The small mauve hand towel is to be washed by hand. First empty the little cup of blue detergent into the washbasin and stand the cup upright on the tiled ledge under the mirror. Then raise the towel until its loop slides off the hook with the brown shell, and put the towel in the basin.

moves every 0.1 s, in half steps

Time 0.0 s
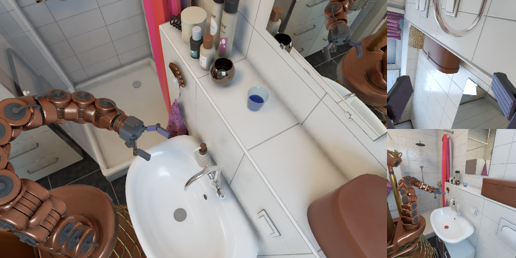C563 R473682328586508450547527584096e377645333

R500500500500500500486
R511488505503496503500
R530468512506490507500
R550450516508484510500
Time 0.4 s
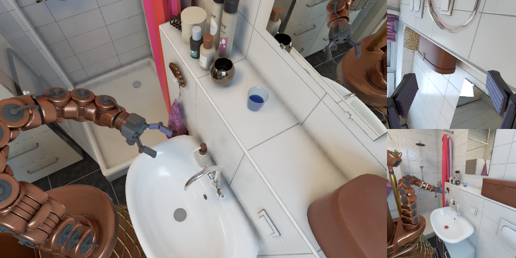C563 R478678330588512454542526587082e379641331

R563436521511478514500
R571428522513474515500
R576428526515474516500
R581432531513474515500
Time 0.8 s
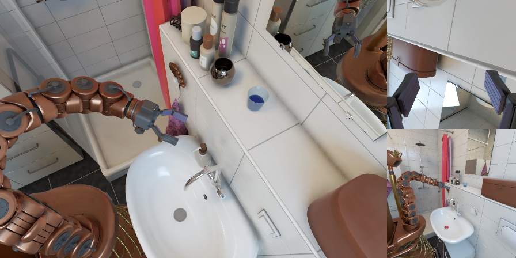C563 R493663335592527471524521595082e389627320

R584436532514472513500
R588444534514472513500
R589448537516472514500
R593458537515472516500
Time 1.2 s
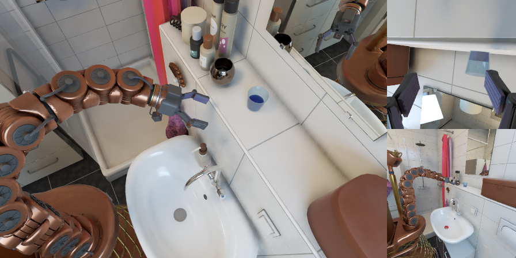C563 R511652343591539491504512599082e408615310

R595462538514472513500
R596468540513474510500
R590476539513476510500
R576484531511480510500
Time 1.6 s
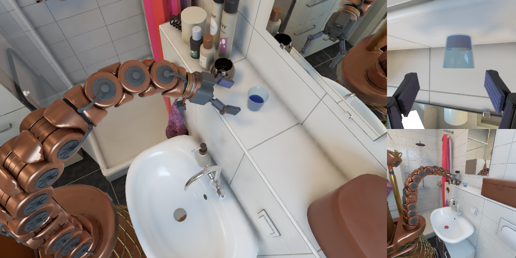C563 R530645351587549510487503599082e430612303

R557488520508486506500
R533496513504490502500
R515498507503496499500
hold
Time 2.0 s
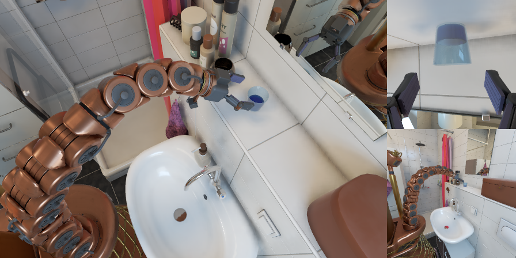C563 R536644353585550516482500598082e439614302

hold
R503504499
R516520503
R534540507
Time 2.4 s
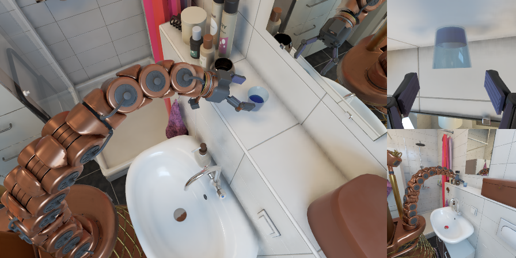C563 R539647354585550516482500598082e440615303

R547554508
R549556509
R542552509
R532540506
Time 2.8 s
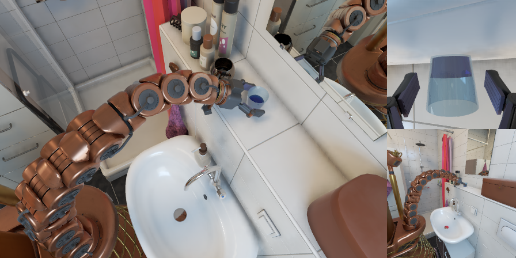C563 R548658356585550516482500598082e448620307

R516520503500498500500
hold
hold
R500500500500500500470
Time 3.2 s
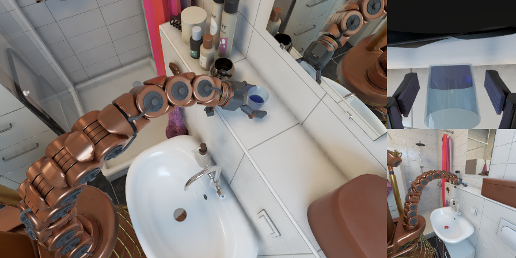C563 R549660356585550516481500598082e450622307

hold
hold
hold
hold
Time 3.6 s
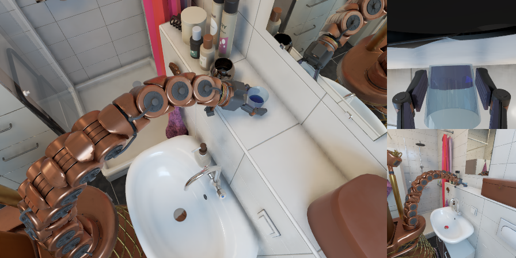C563 R549660356585550516481500598057e450622307

hold
hold
hold
R490480498500500500497
R477462494500502500500
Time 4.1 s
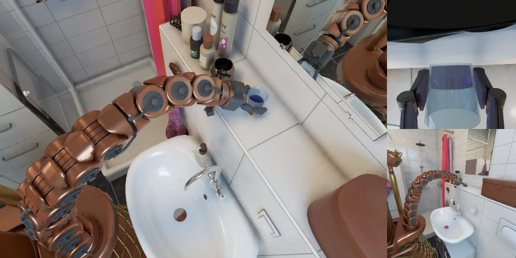C563 R549659356585550516481500598055e449621307

R450458484501506498500
R430472474500510500500
R411484463500514500500
R403494457499518502500
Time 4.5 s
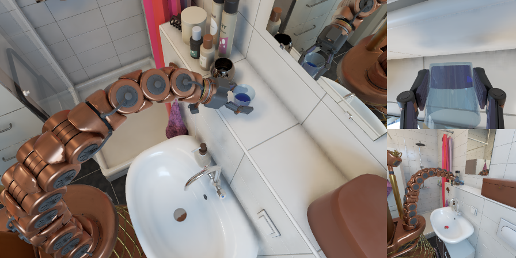C563 R535652351586549511487500599055e436615304

R396502454499522502500e410478485
R398512453499524502500
R402522450499528502500
R405536447498532504500
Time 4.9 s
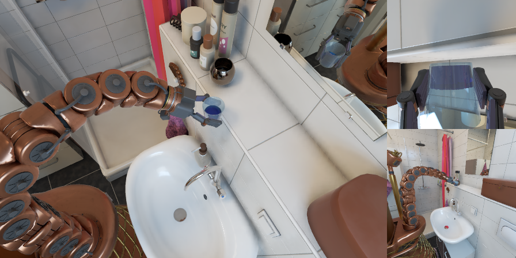C563 R514655340587549497504500600055e417612302

R408538446501536503500
R409546444499538502500
R410548447499538502500
R411550445498538504500
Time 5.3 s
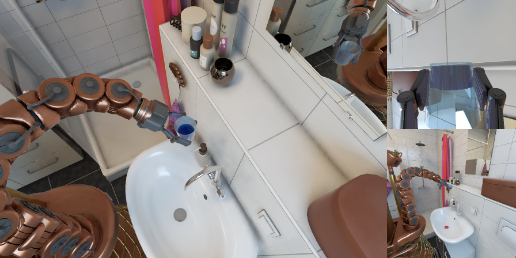C563 R494664329584549476528499596055e400615305

R416558448501538503500
R421566452502538501500
R430578456502536501500
R440588459502534501500
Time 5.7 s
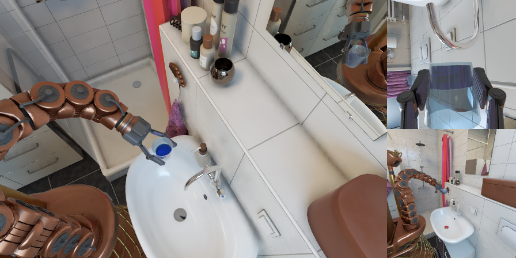C563 R478678319575549456551498586055e391620310

R453598467504530500500
R465604475505526498500
R476610480505522498500
R485610484505520498500
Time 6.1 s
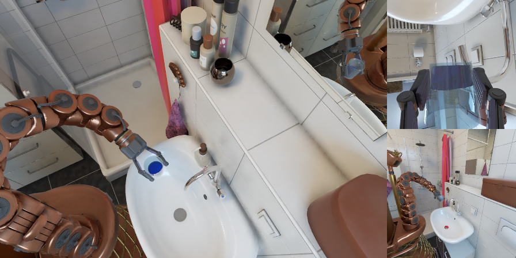C563 R470699313567549444566494575055e389632322

R489612486506518496500
R491612487508518497500
R493600490512520492500
R495590491517520488500
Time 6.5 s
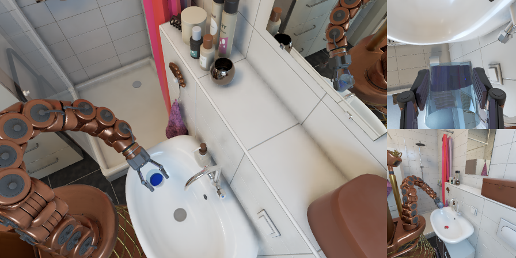C563 R469722310561549438576487564055e392647336

R496566494522520481500
R499548497525520479500
R500534500524518478500
R500530500521516479500
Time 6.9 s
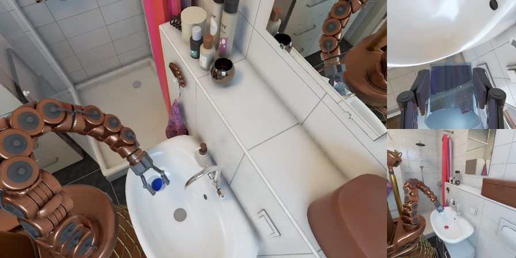C563 R468734309560549437580466549055e391658342

R500524500517514483500
R500518500514510489500
R500508500
hold
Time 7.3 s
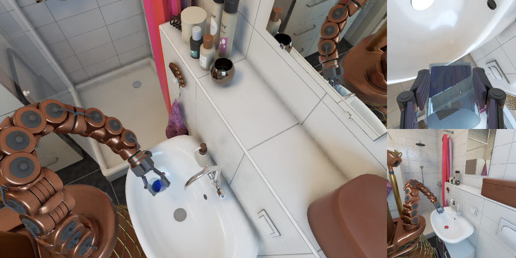C563 R468738309560550437580454539055e390663344

R500500500500500500500
hold
hold
R501498498505504494500
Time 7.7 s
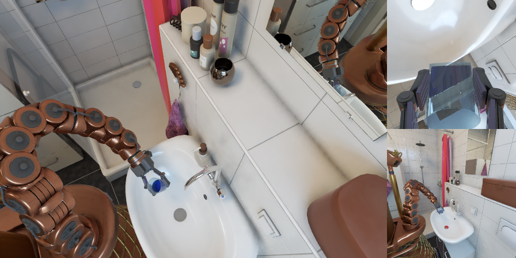C563 R468738309560550437580454539055e390663344

R501498498511510485500
R500496500517514477500
R500498500522518471500
R500498500527522466500
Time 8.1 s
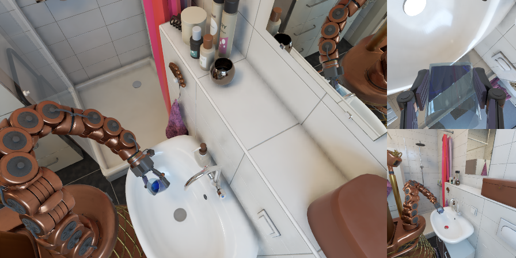C563 R468738309561548437574438525055e386666344

R500498500528524464500
R500496500528524464500
R501496498528522464500e491510500
R499496497528522464500e498504504
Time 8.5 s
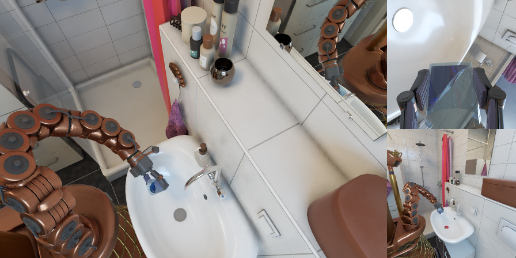C563 R468737309563545436557418499055e383671344

R498498499528524464500e502502505
R500498500528524464500e502504505
R503498499528522464500e500506504
R503492499528522462500e497506503
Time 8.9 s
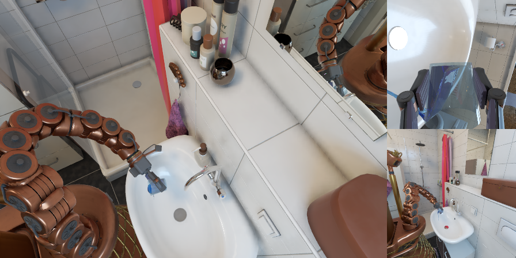C563 R468737309563541434532409473055e383672345

R502490501530520459500e495504502
R502484501533520453500e491502500
R502480501534518450500e489504499
R504478502533518447500e491506505
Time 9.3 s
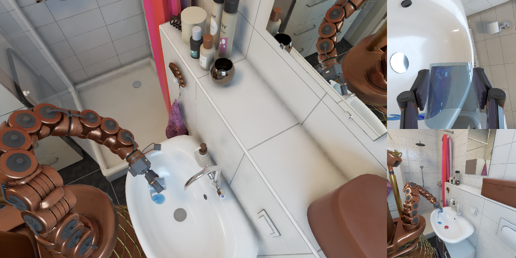C563 R469733309566536434496414450055e381672345

R504478502533520447500e491508505
R504478500533520447500e495510506
R504478500533518447500e499508506
R504480502532518451500
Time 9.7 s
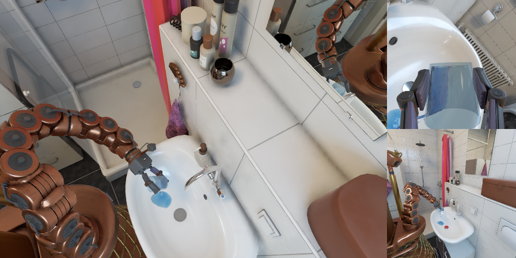C563 R469729310569526433459437434055e381674346

R504480502531518453500
R502482501526514459500e511500510
R502488501520510467500
R502492501515508478500e516492508
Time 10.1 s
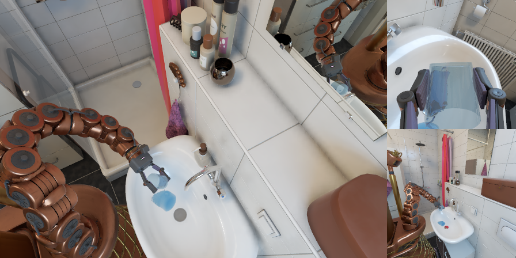C563 R470725310568519429437466430055e381675348

R501494503511506485500e511492505
R502496501506502492500
hold
hold
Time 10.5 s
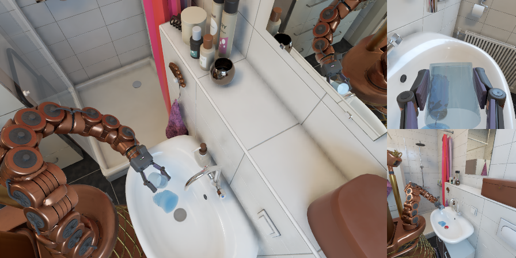C563 R470724310568517429433475430055e382675348

hold
hold
hold
hold
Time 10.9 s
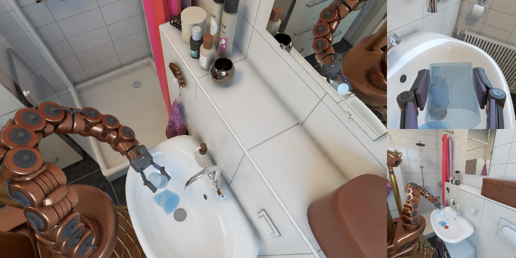C563 R470724310568517429433474430055e382675348

hold
hold
hold
hold
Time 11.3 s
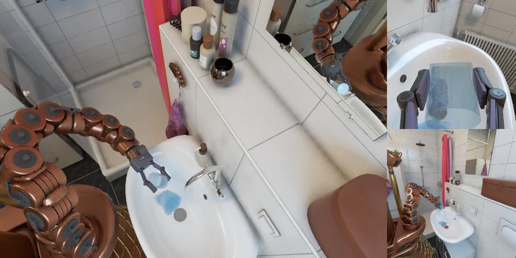C563 R470724310568517429433474430055e382675348

hold
hold
hold
hold
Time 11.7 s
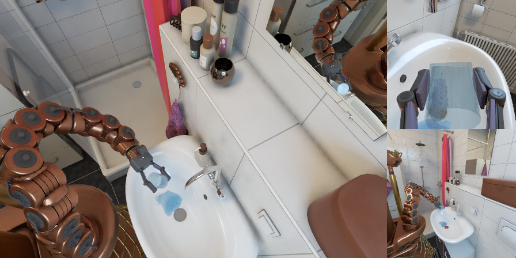C563 R470724310568517429433474430055e382675348

hold
hold
hold
hold
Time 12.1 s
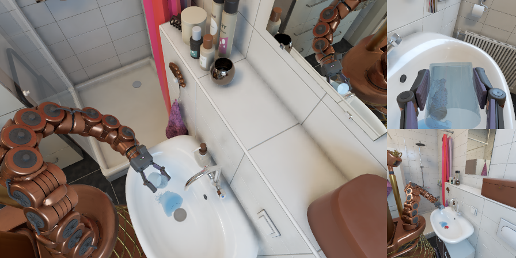C563 R470724310568517429433474430055e382675348

hold
hold
hold
hold
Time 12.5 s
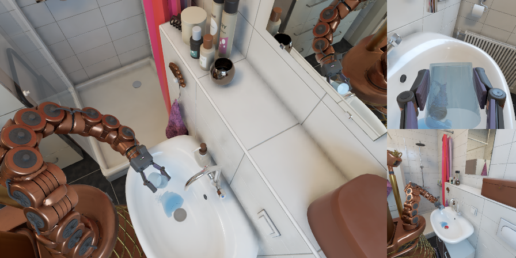C563 R470724310568518429433474430055e382675348

hold
hold
hold
hold
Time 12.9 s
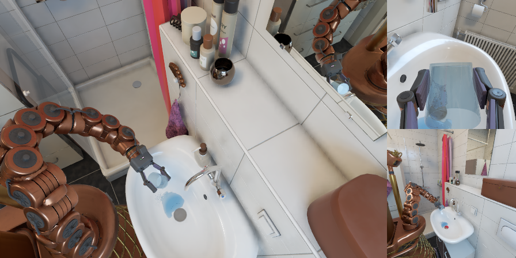C563 R470724310568517429433474430055e382675348

hold
hold
hold
hold
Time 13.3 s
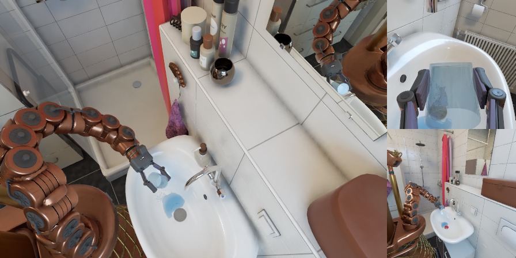C563 R470724310568517429433474430055e382675348

hold
hold
hold
hold
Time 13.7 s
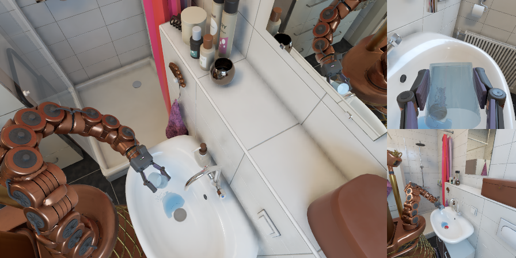C563 R470724310568517429433474430055e382675348

hold
hold
hold
hold
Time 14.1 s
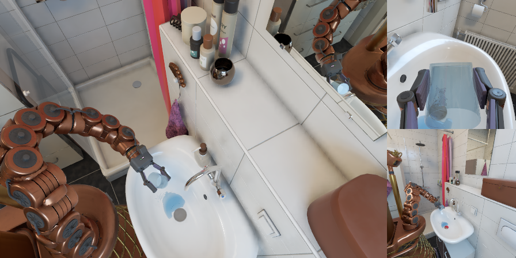C563 R470724310568517429433474430055e382675348

hold
hold
hold
hold
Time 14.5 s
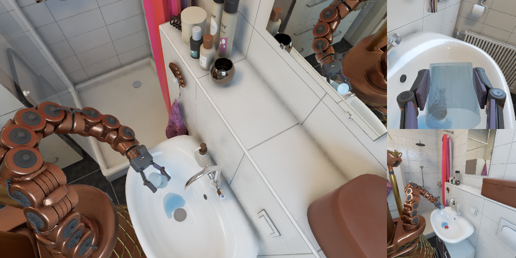C563 R470724310568517429433474430055e382675348

hold
R500496500494498508500
R500492500488494516500
R501488503482490525500
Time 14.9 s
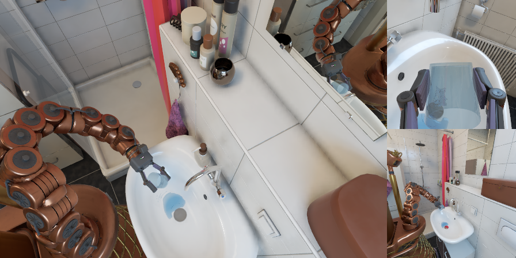C563 R470723310568518429436468430055e382673348

R501484503474486532500
R502480505467482542500
R502476505461480550500e523434480
R502472505455476559500e533420471
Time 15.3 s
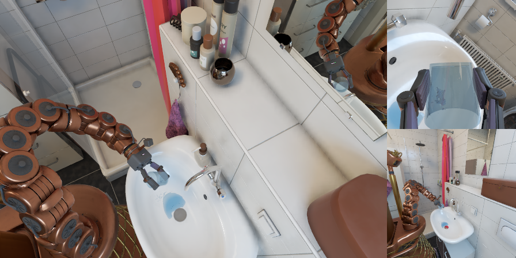C563 R470719311571523433459436435055e385662345

R502468505450474565500
R502464505442470572500
R502462505438468577500
R502462505439468580500
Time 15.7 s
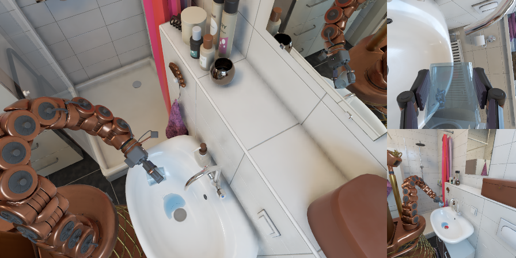C563 R471712312570534437513407464055e395643335

R502462505440468578500
R504460506442468572500e574444446
R502456505446468563500e561458454
R503446503449466553500e538464451
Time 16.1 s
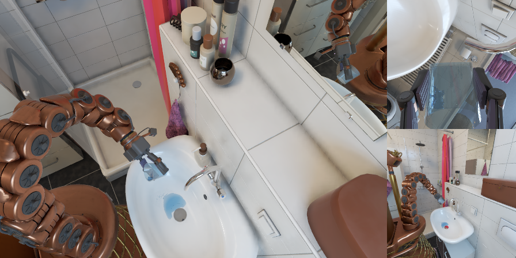C563 R471703314564544437563423511055e410630323

R501432503452462546500e505464452
R501424503455460545500e473460454
R502420505456458543500e463460456
R506420507456456542500e466462455
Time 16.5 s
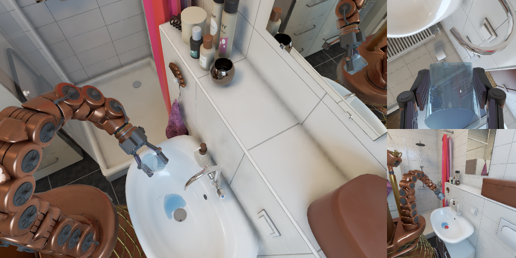C563 R471688314567546441574458552055e408621312

R511422510460458539500e474466457
R528428520466460531500e484472468
R545434532474460523500
R562440542480462515500
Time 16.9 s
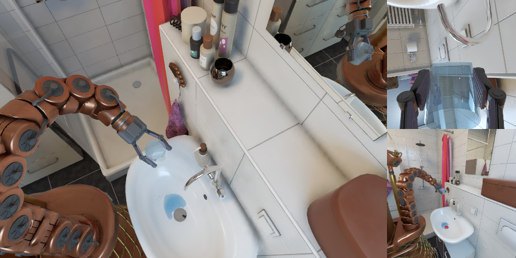C563 R477673318572549451560491579055e406615304

R575446548487462509500
R583452554491464505500
R587454556496466500500
R589458561501466498500
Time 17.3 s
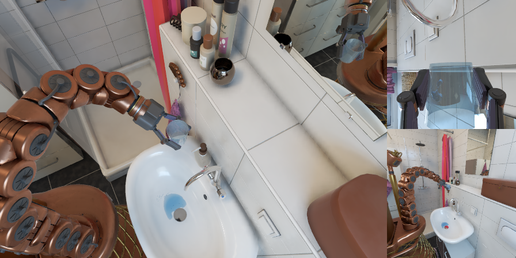C563 R493662329579550466539500592055e413613303

R589460559501468498500
R592462558501468498500
R595464557502468496500
R598476550502470496500
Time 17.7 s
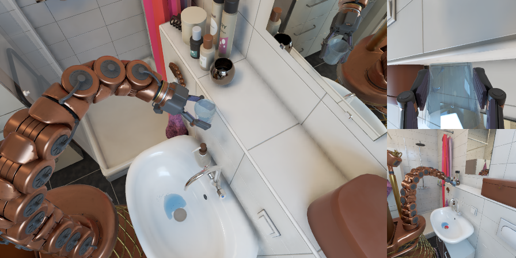C563 R513654341585551484519501598055e424613304

R603490548502474496500e573520503
R601504538501478498500
R594510530503480497500
R572520520502486496500
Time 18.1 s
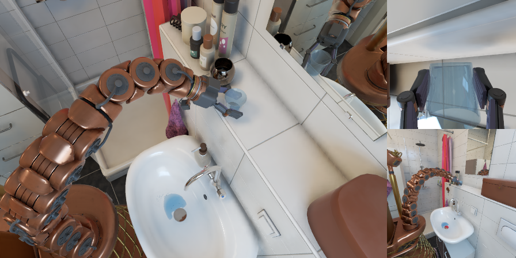C563 R534654349586551497503501600055e440618306

R549520514502490496500
R528526506
R517530506
R507520503
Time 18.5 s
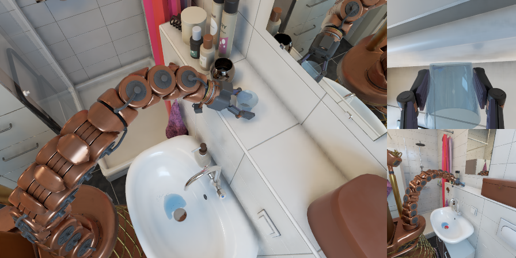C563 R541659351587550501499500600055e445621307

hold
R501500498
hold
hold
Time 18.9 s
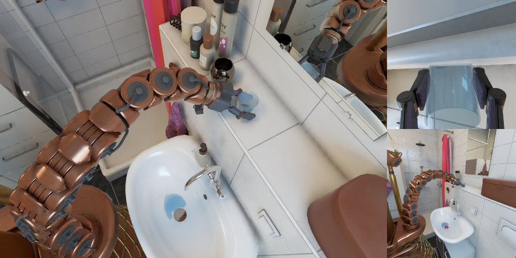C563 R542660351587550501499500600055e446621307

hold
R500500500500500500520
hold
hold
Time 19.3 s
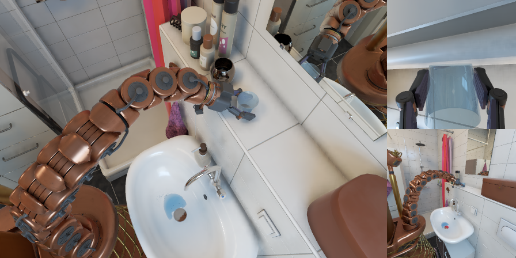C563 R542660351587550501499500600059e446621307

hold
hold
hold
hold
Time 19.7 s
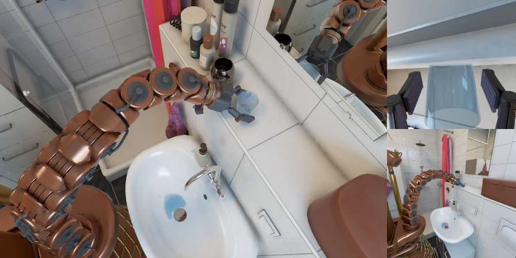C563 R542660351587550501499500600075e446621307

hold
hold
R474488499500500500505
R447476500
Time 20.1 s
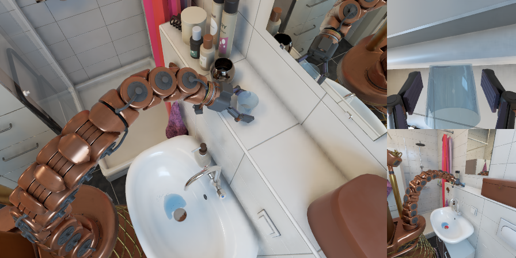C563 R540659351587550501499500600075e444621307

R428464499
R422464501502500501517
R415464502509504504500
R417472503519510507500
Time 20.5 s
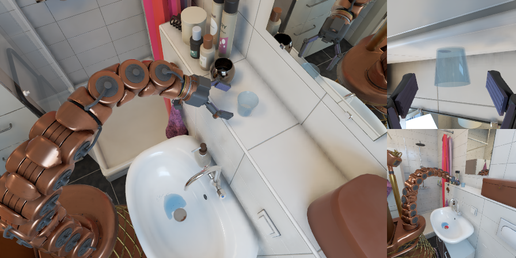C563 R524652351587550502500497600089e432614303

R423486508531518510500e459482488
R431498510541524512500e469488490
R430508514551530515500e469490490
R423508515559534516500e464486488
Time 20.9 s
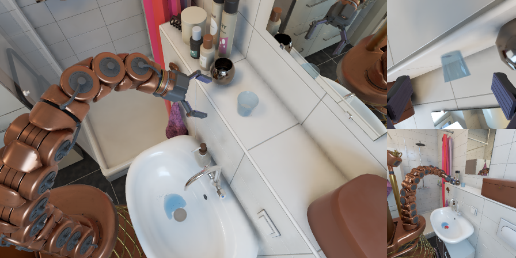C563 R508650353583555503517470594096e424611300

R417508517565536517500
R415510516569538519500
R416516520568538520500
R419524526567540522500
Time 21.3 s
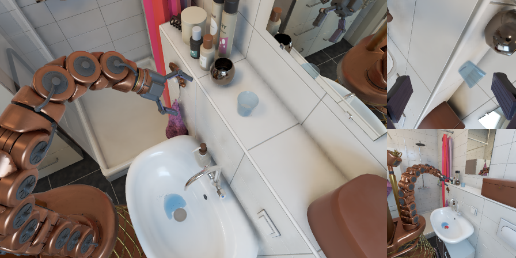C563 R491653356578562510544435562096e415608297

R426538536564542523500
R431550543563542527500
R439568551561542530500
R444578553558542531500
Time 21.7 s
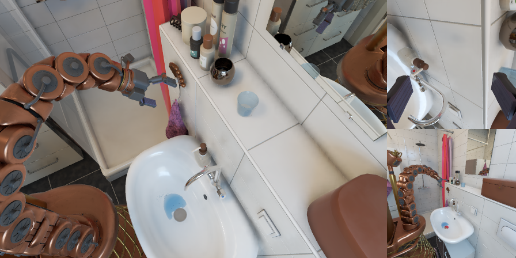C563 R476663364570569517568428512096e408609300

R448582560556542532500
R452582561554542532500e496522538
R455588559552540531500e496526538
R459592554548536529500e490532541
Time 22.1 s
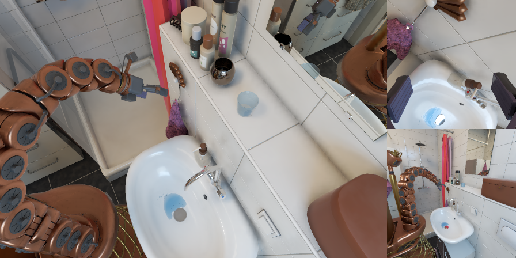C563 R466681377561575525578448465096e405614309

R468596549543534527500
R478600543536530523500
R485604537530526521500
R491608533526524516500
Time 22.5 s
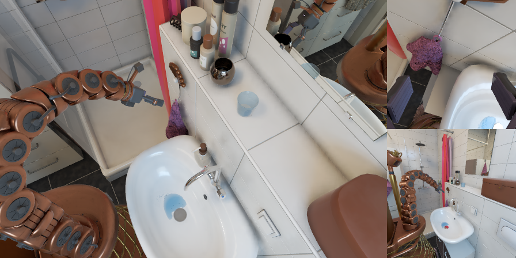C563 R461702386555577531573473437096e402623320

R496606531522522515500
R500608529520520514500
R505610522516518512500
R505610522515518511500
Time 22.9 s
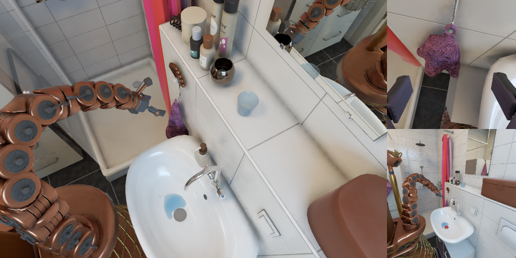C563 R461724392554578533563488424096e400636334

R505604522513516510500
R507598519511514510500
R504574515510510507500
R504552511506506505500
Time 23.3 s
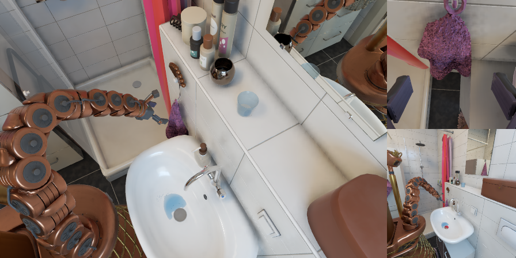C563 R462744396552579532555498416096e400651346

R501524507
R499508502502502501500
hold
R500500500
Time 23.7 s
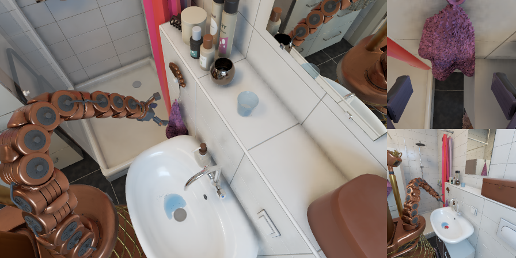C563 R462747396552579533553500415096e400653347

R504502502
R516512508
R530524516
R543536522500498500500
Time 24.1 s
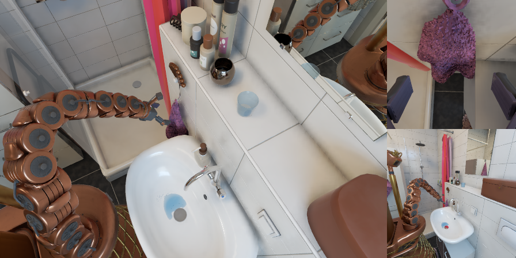C563 R466750398552579533553500416096e403656350

R547542526
R550542525
R546538524502500501484
R537532520
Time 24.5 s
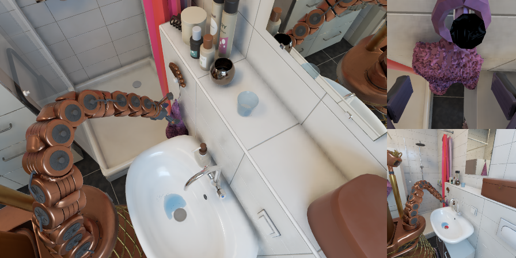C563 R475758404552579533554500416096e414664355

R525522512
R513512506
hold
hold
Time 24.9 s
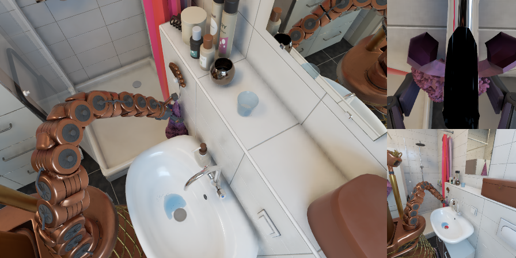C563 R479762406552579533554500416080e417667357

R501500498500500500460
R500500500500500500460
R500500500500500500460
hold
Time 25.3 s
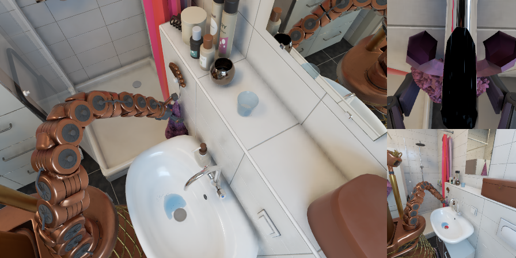C563 R479761406552579533554500416080e417667357

hold
hold
R500500500500500500460
R500500500500500500490
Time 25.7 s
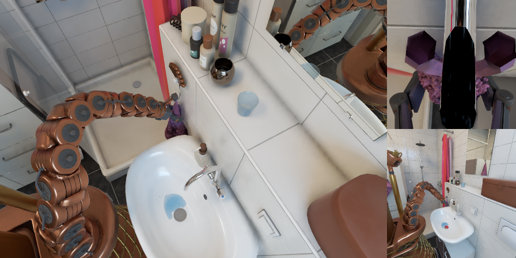C563 R479762406552579533554500416061e417667357

R501500498500500500490
R501498498500500500490
R500498500500500500490
R500500500500500500490
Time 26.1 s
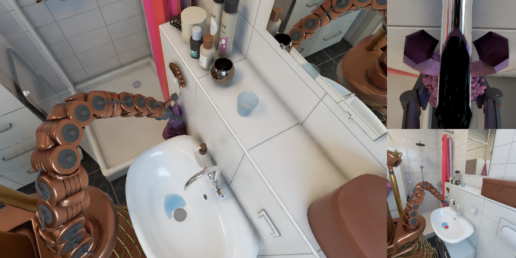C563 R479761406552579533554500416049e417667357

R500500500500500500490
R500500500500500500490
R500500500500500500490
R500500500500500500490
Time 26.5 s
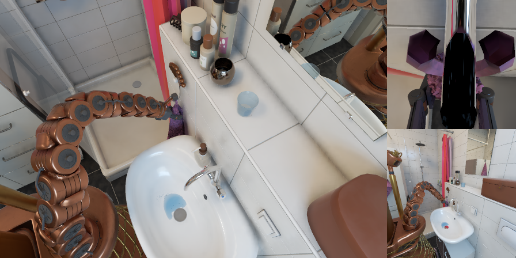C563 R479761406552579533554500416034e417667357

R500500500500500500490
R500500500500500500490
R501500498500500500490
R501500498500500500490
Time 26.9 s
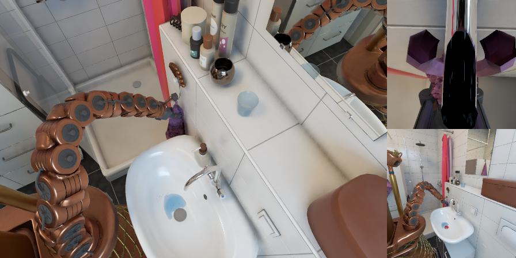C563 R479761406552579533554500416014e417667357

R500500500500500500493
R500500500500500500495
hold
hold
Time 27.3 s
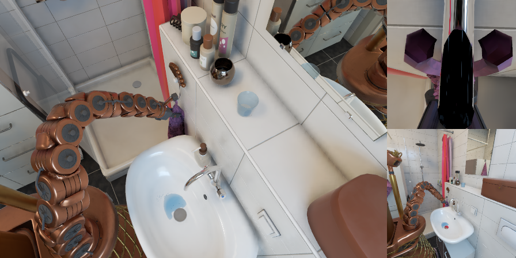C563 R479761406552579533554500416006e417667357

hold
hold
hold
hold
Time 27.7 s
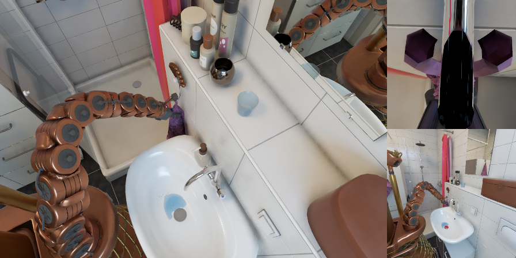C563 R479761406552579533554500416006e417667357

hold
hold
hold
hold
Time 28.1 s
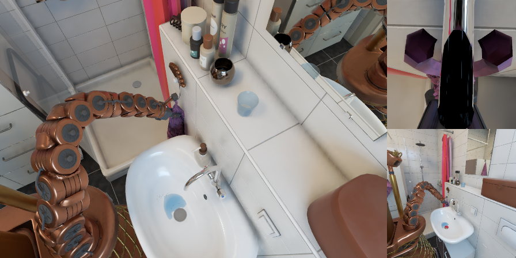C563 R479761406552579533554500416006e417667357

hold
hold
hold
hold
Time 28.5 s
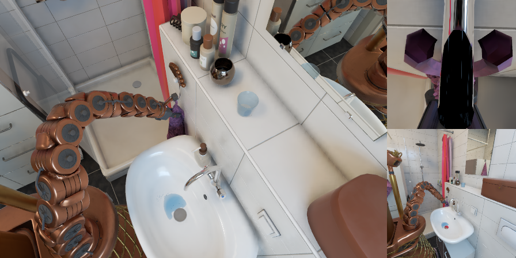C563 R479761406552579533554500416006e417667357

hold
hold
hold
hold
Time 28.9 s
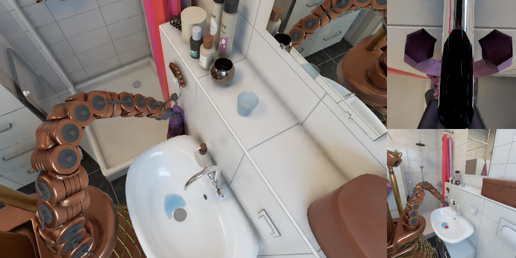C563 R479761406552579533554500416006e417667357

hold
hold
hold
hold
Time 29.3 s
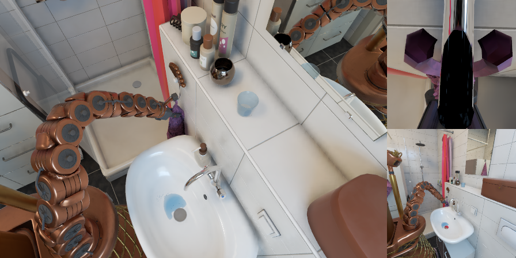C563 R479761406552579533554500416006e417667357

hold
hold
hold
hold
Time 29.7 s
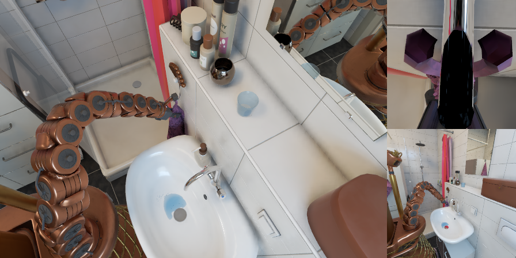C563 R479761406552579533554500416006e417667357

hold
hold
hold
hold
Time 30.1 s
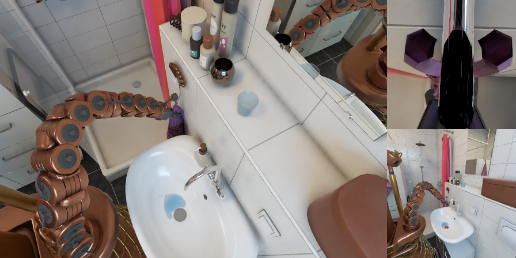C563 R479761406552579533554500416006e417667357

R485482491
R467462480
R458446476
R461438475
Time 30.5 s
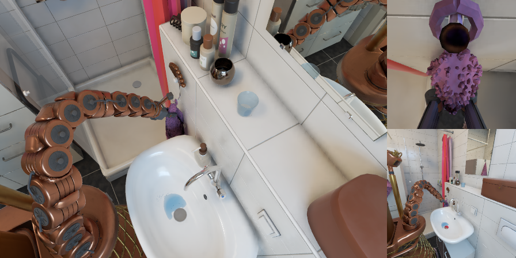C563 R473755403552579534554500416006e411661353

R466428478
R474420484500502500500
R484416488
R488418492
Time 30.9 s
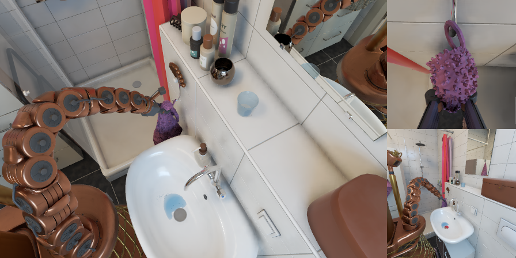C563 R468739399552579534554501416006e406648345

R494418495e506440463
R498420499e510444465
R502422501e508452468
R499420502
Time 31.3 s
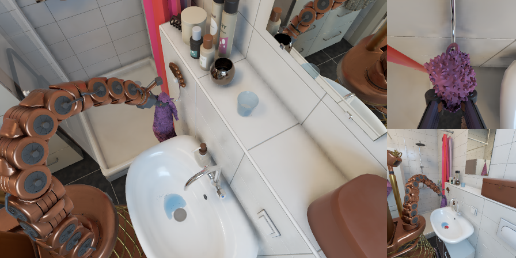C563 R467722398552579534554500416006e407636337

R497420497
R494420493
R488418488
R483418485
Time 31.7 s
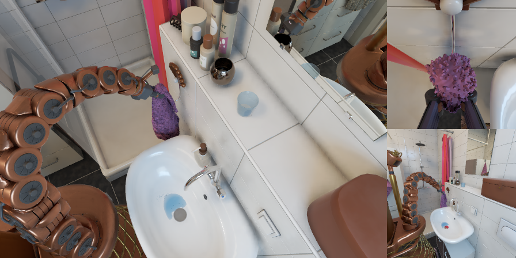C563 R465705397552579534554501416006e407627330

R485432484
R488452488
R494476495
hold
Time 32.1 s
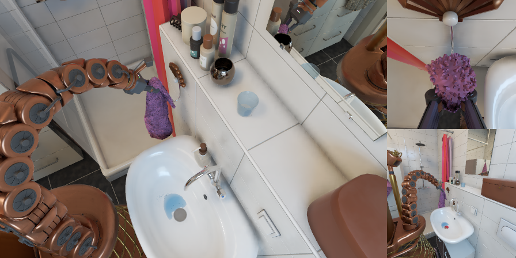C563 R463694394552579534554500416006e404621324

hold
R500500500
hold
hold
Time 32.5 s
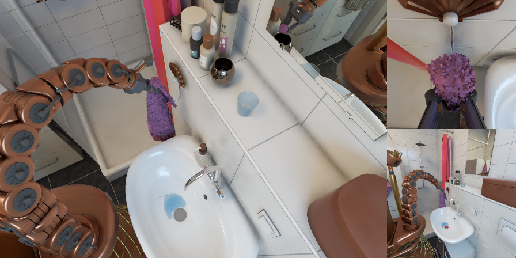C563 R463694394552579533554500416006e404621324

hold
hold
hold
hold
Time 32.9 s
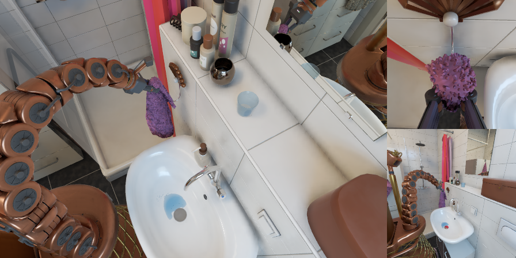C563 R463694394552579533554500416006e404621324

R493478481498498504500
R486456463497496507500
R481434445494496508500
R479426437491494509500
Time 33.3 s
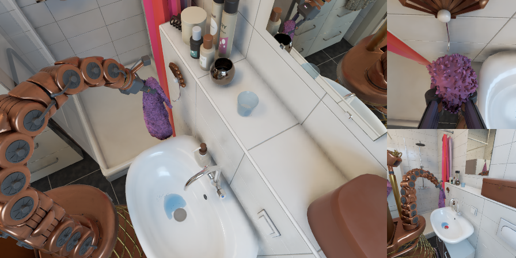C563 R460687388548581532555500417006e405616316

R479422426492492512500
R483430417492492512500
R490440407491492509500
R495450403492490507500
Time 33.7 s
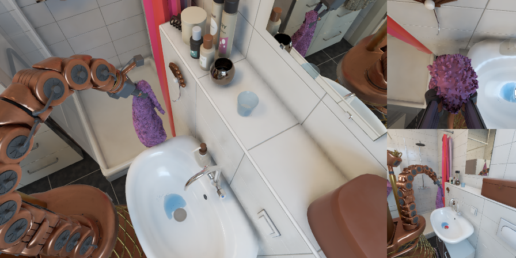C563 R457672371540586532561501421006e407608297

R502464397492488507500e523482398
R506472392493488506500e525490395
R511484391494488504500
R514488390497486503500
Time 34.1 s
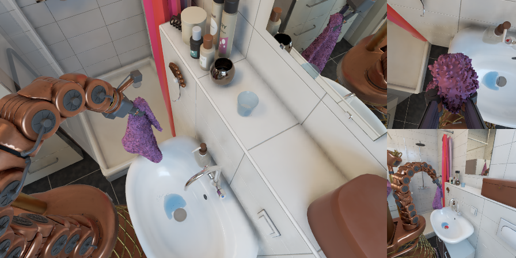C563 R458666349534588532568501426006e412606275

R517496391497486503500
R519506392494486504500
R523518394494484504500
R527528395495484502500e532540402
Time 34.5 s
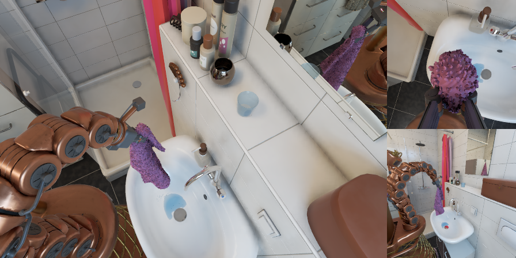C563 R462667327529589534575501434006e416610252

R530538402495484502500
R531548409495484502500
R535562415495486502500
R534570421495486502500
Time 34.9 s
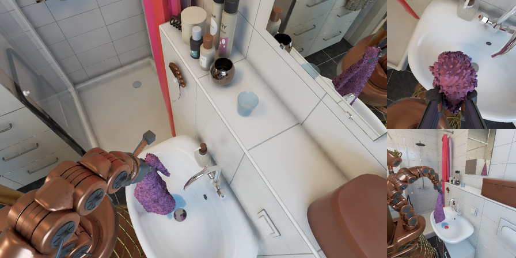C563 R469677307524590536582501443006e423622234

R530578430495486502500
R528584440497488501500
R521584455497490501500
R518582466497492501500
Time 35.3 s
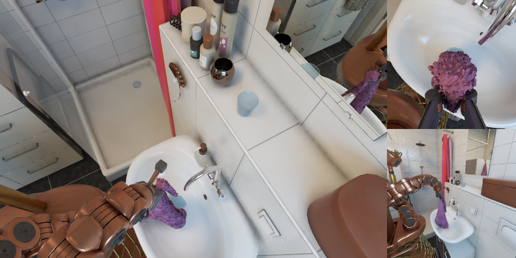C563 R475695295520591537587501451006e426637225

R515582476498492499500e499524497
R513586482498492499500e496502509
R513590482498494499500e506494516
R516596481500492500500e518494519
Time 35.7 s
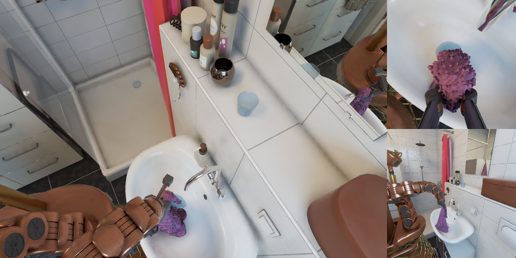C563 R478713291518591536590500456006e427640226

R517600477500494500500e533508513
R520600476499494502500e545524503
R520594476e549532499
R521590479498496499500e554536498
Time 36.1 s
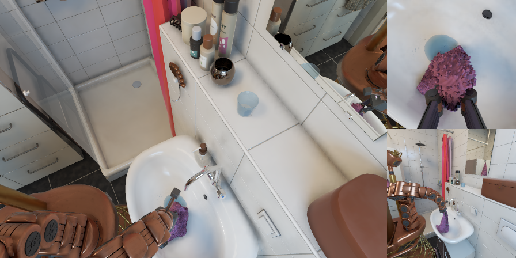C563 R482735286515592537591501459006e436645227

R523588480496496498500
R525590479
R526588477498498499500
R526584477496496498500
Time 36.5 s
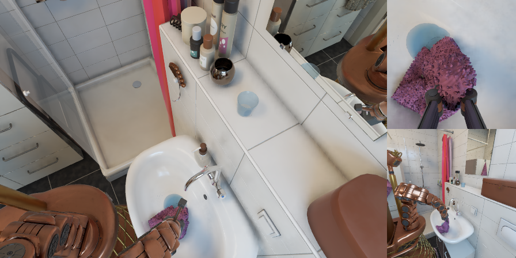C563 R487754282514592537592501462006e449654227

R523578480496496500500
R520562485
R513542491
R506518496
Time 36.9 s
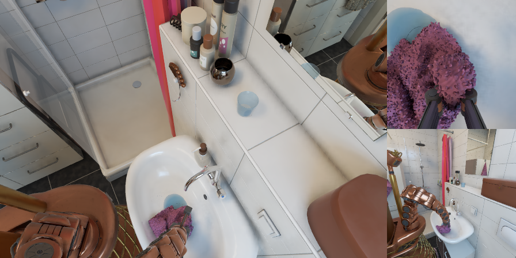C563 R491767278513593536593501463006e459662227

R503506499
hold
hold
R498500499500498500539
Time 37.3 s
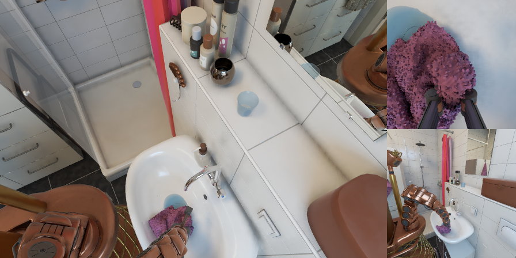C563 R491768278514593535593500463006e459662227

hold
R500500500500500500500
hold
hold
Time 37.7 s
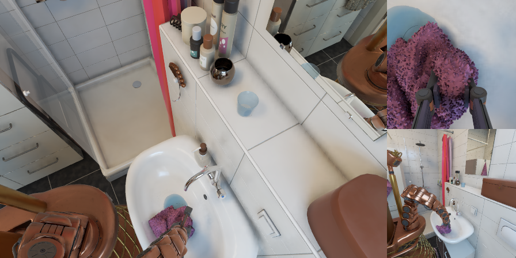C563 R491768278513593535593500464028e459662227

hold
hold
hold
R500498500500500500535
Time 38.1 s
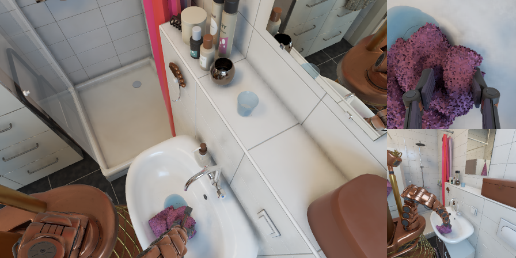C563 R491768278513593535593500464045e459662227

R495480502
R488458501
R481434502501500498500
R479418501501500498537
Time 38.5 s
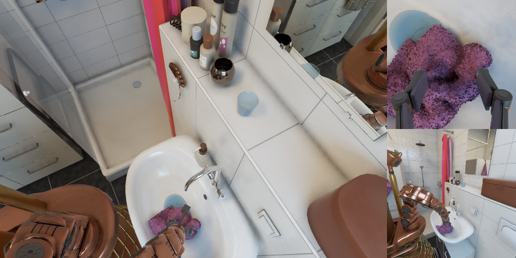C563 R489760278514592535593500464068e453657226

R476410500503500499500
R478408499
R477408498504498500500
R476408495e432466486
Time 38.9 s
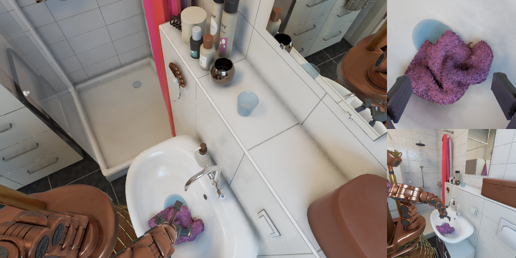C563 R484741278515592537593499464096e437649222

R477414494504500502500e439456498
R477422498504500500500e446460502
R484438497
R490456498
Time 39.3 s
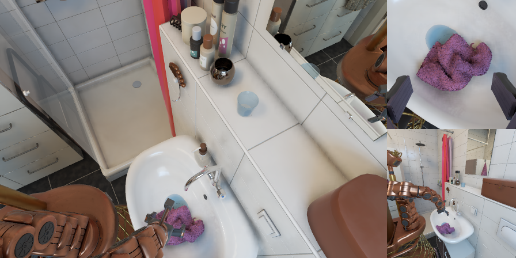C563 R479724277516591539593499463096e424641222

R496478498
hold
hold
hold
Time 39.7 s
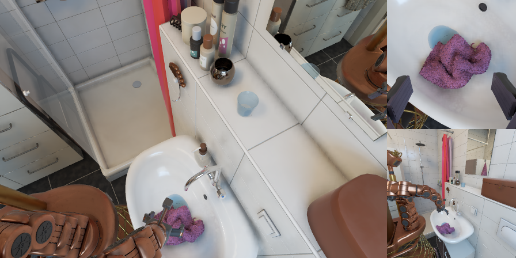C563 R478722277515591539593500464096e423640221

R500498500
hold
hold
hold
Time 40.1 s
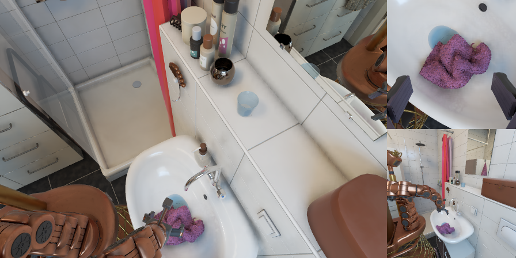C563 R478721277515591539593500464096e423640221

hold
hold
hold
hold
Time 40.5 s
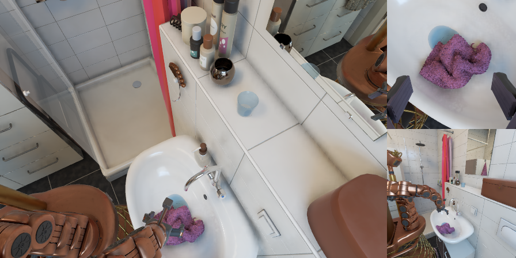C563 R478721277515591539593500464096e423640221

hold
hold
hold
hold
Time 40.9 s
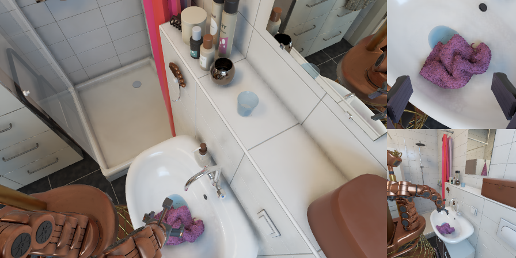C563 R478721277515591539593500464096e423640221

done
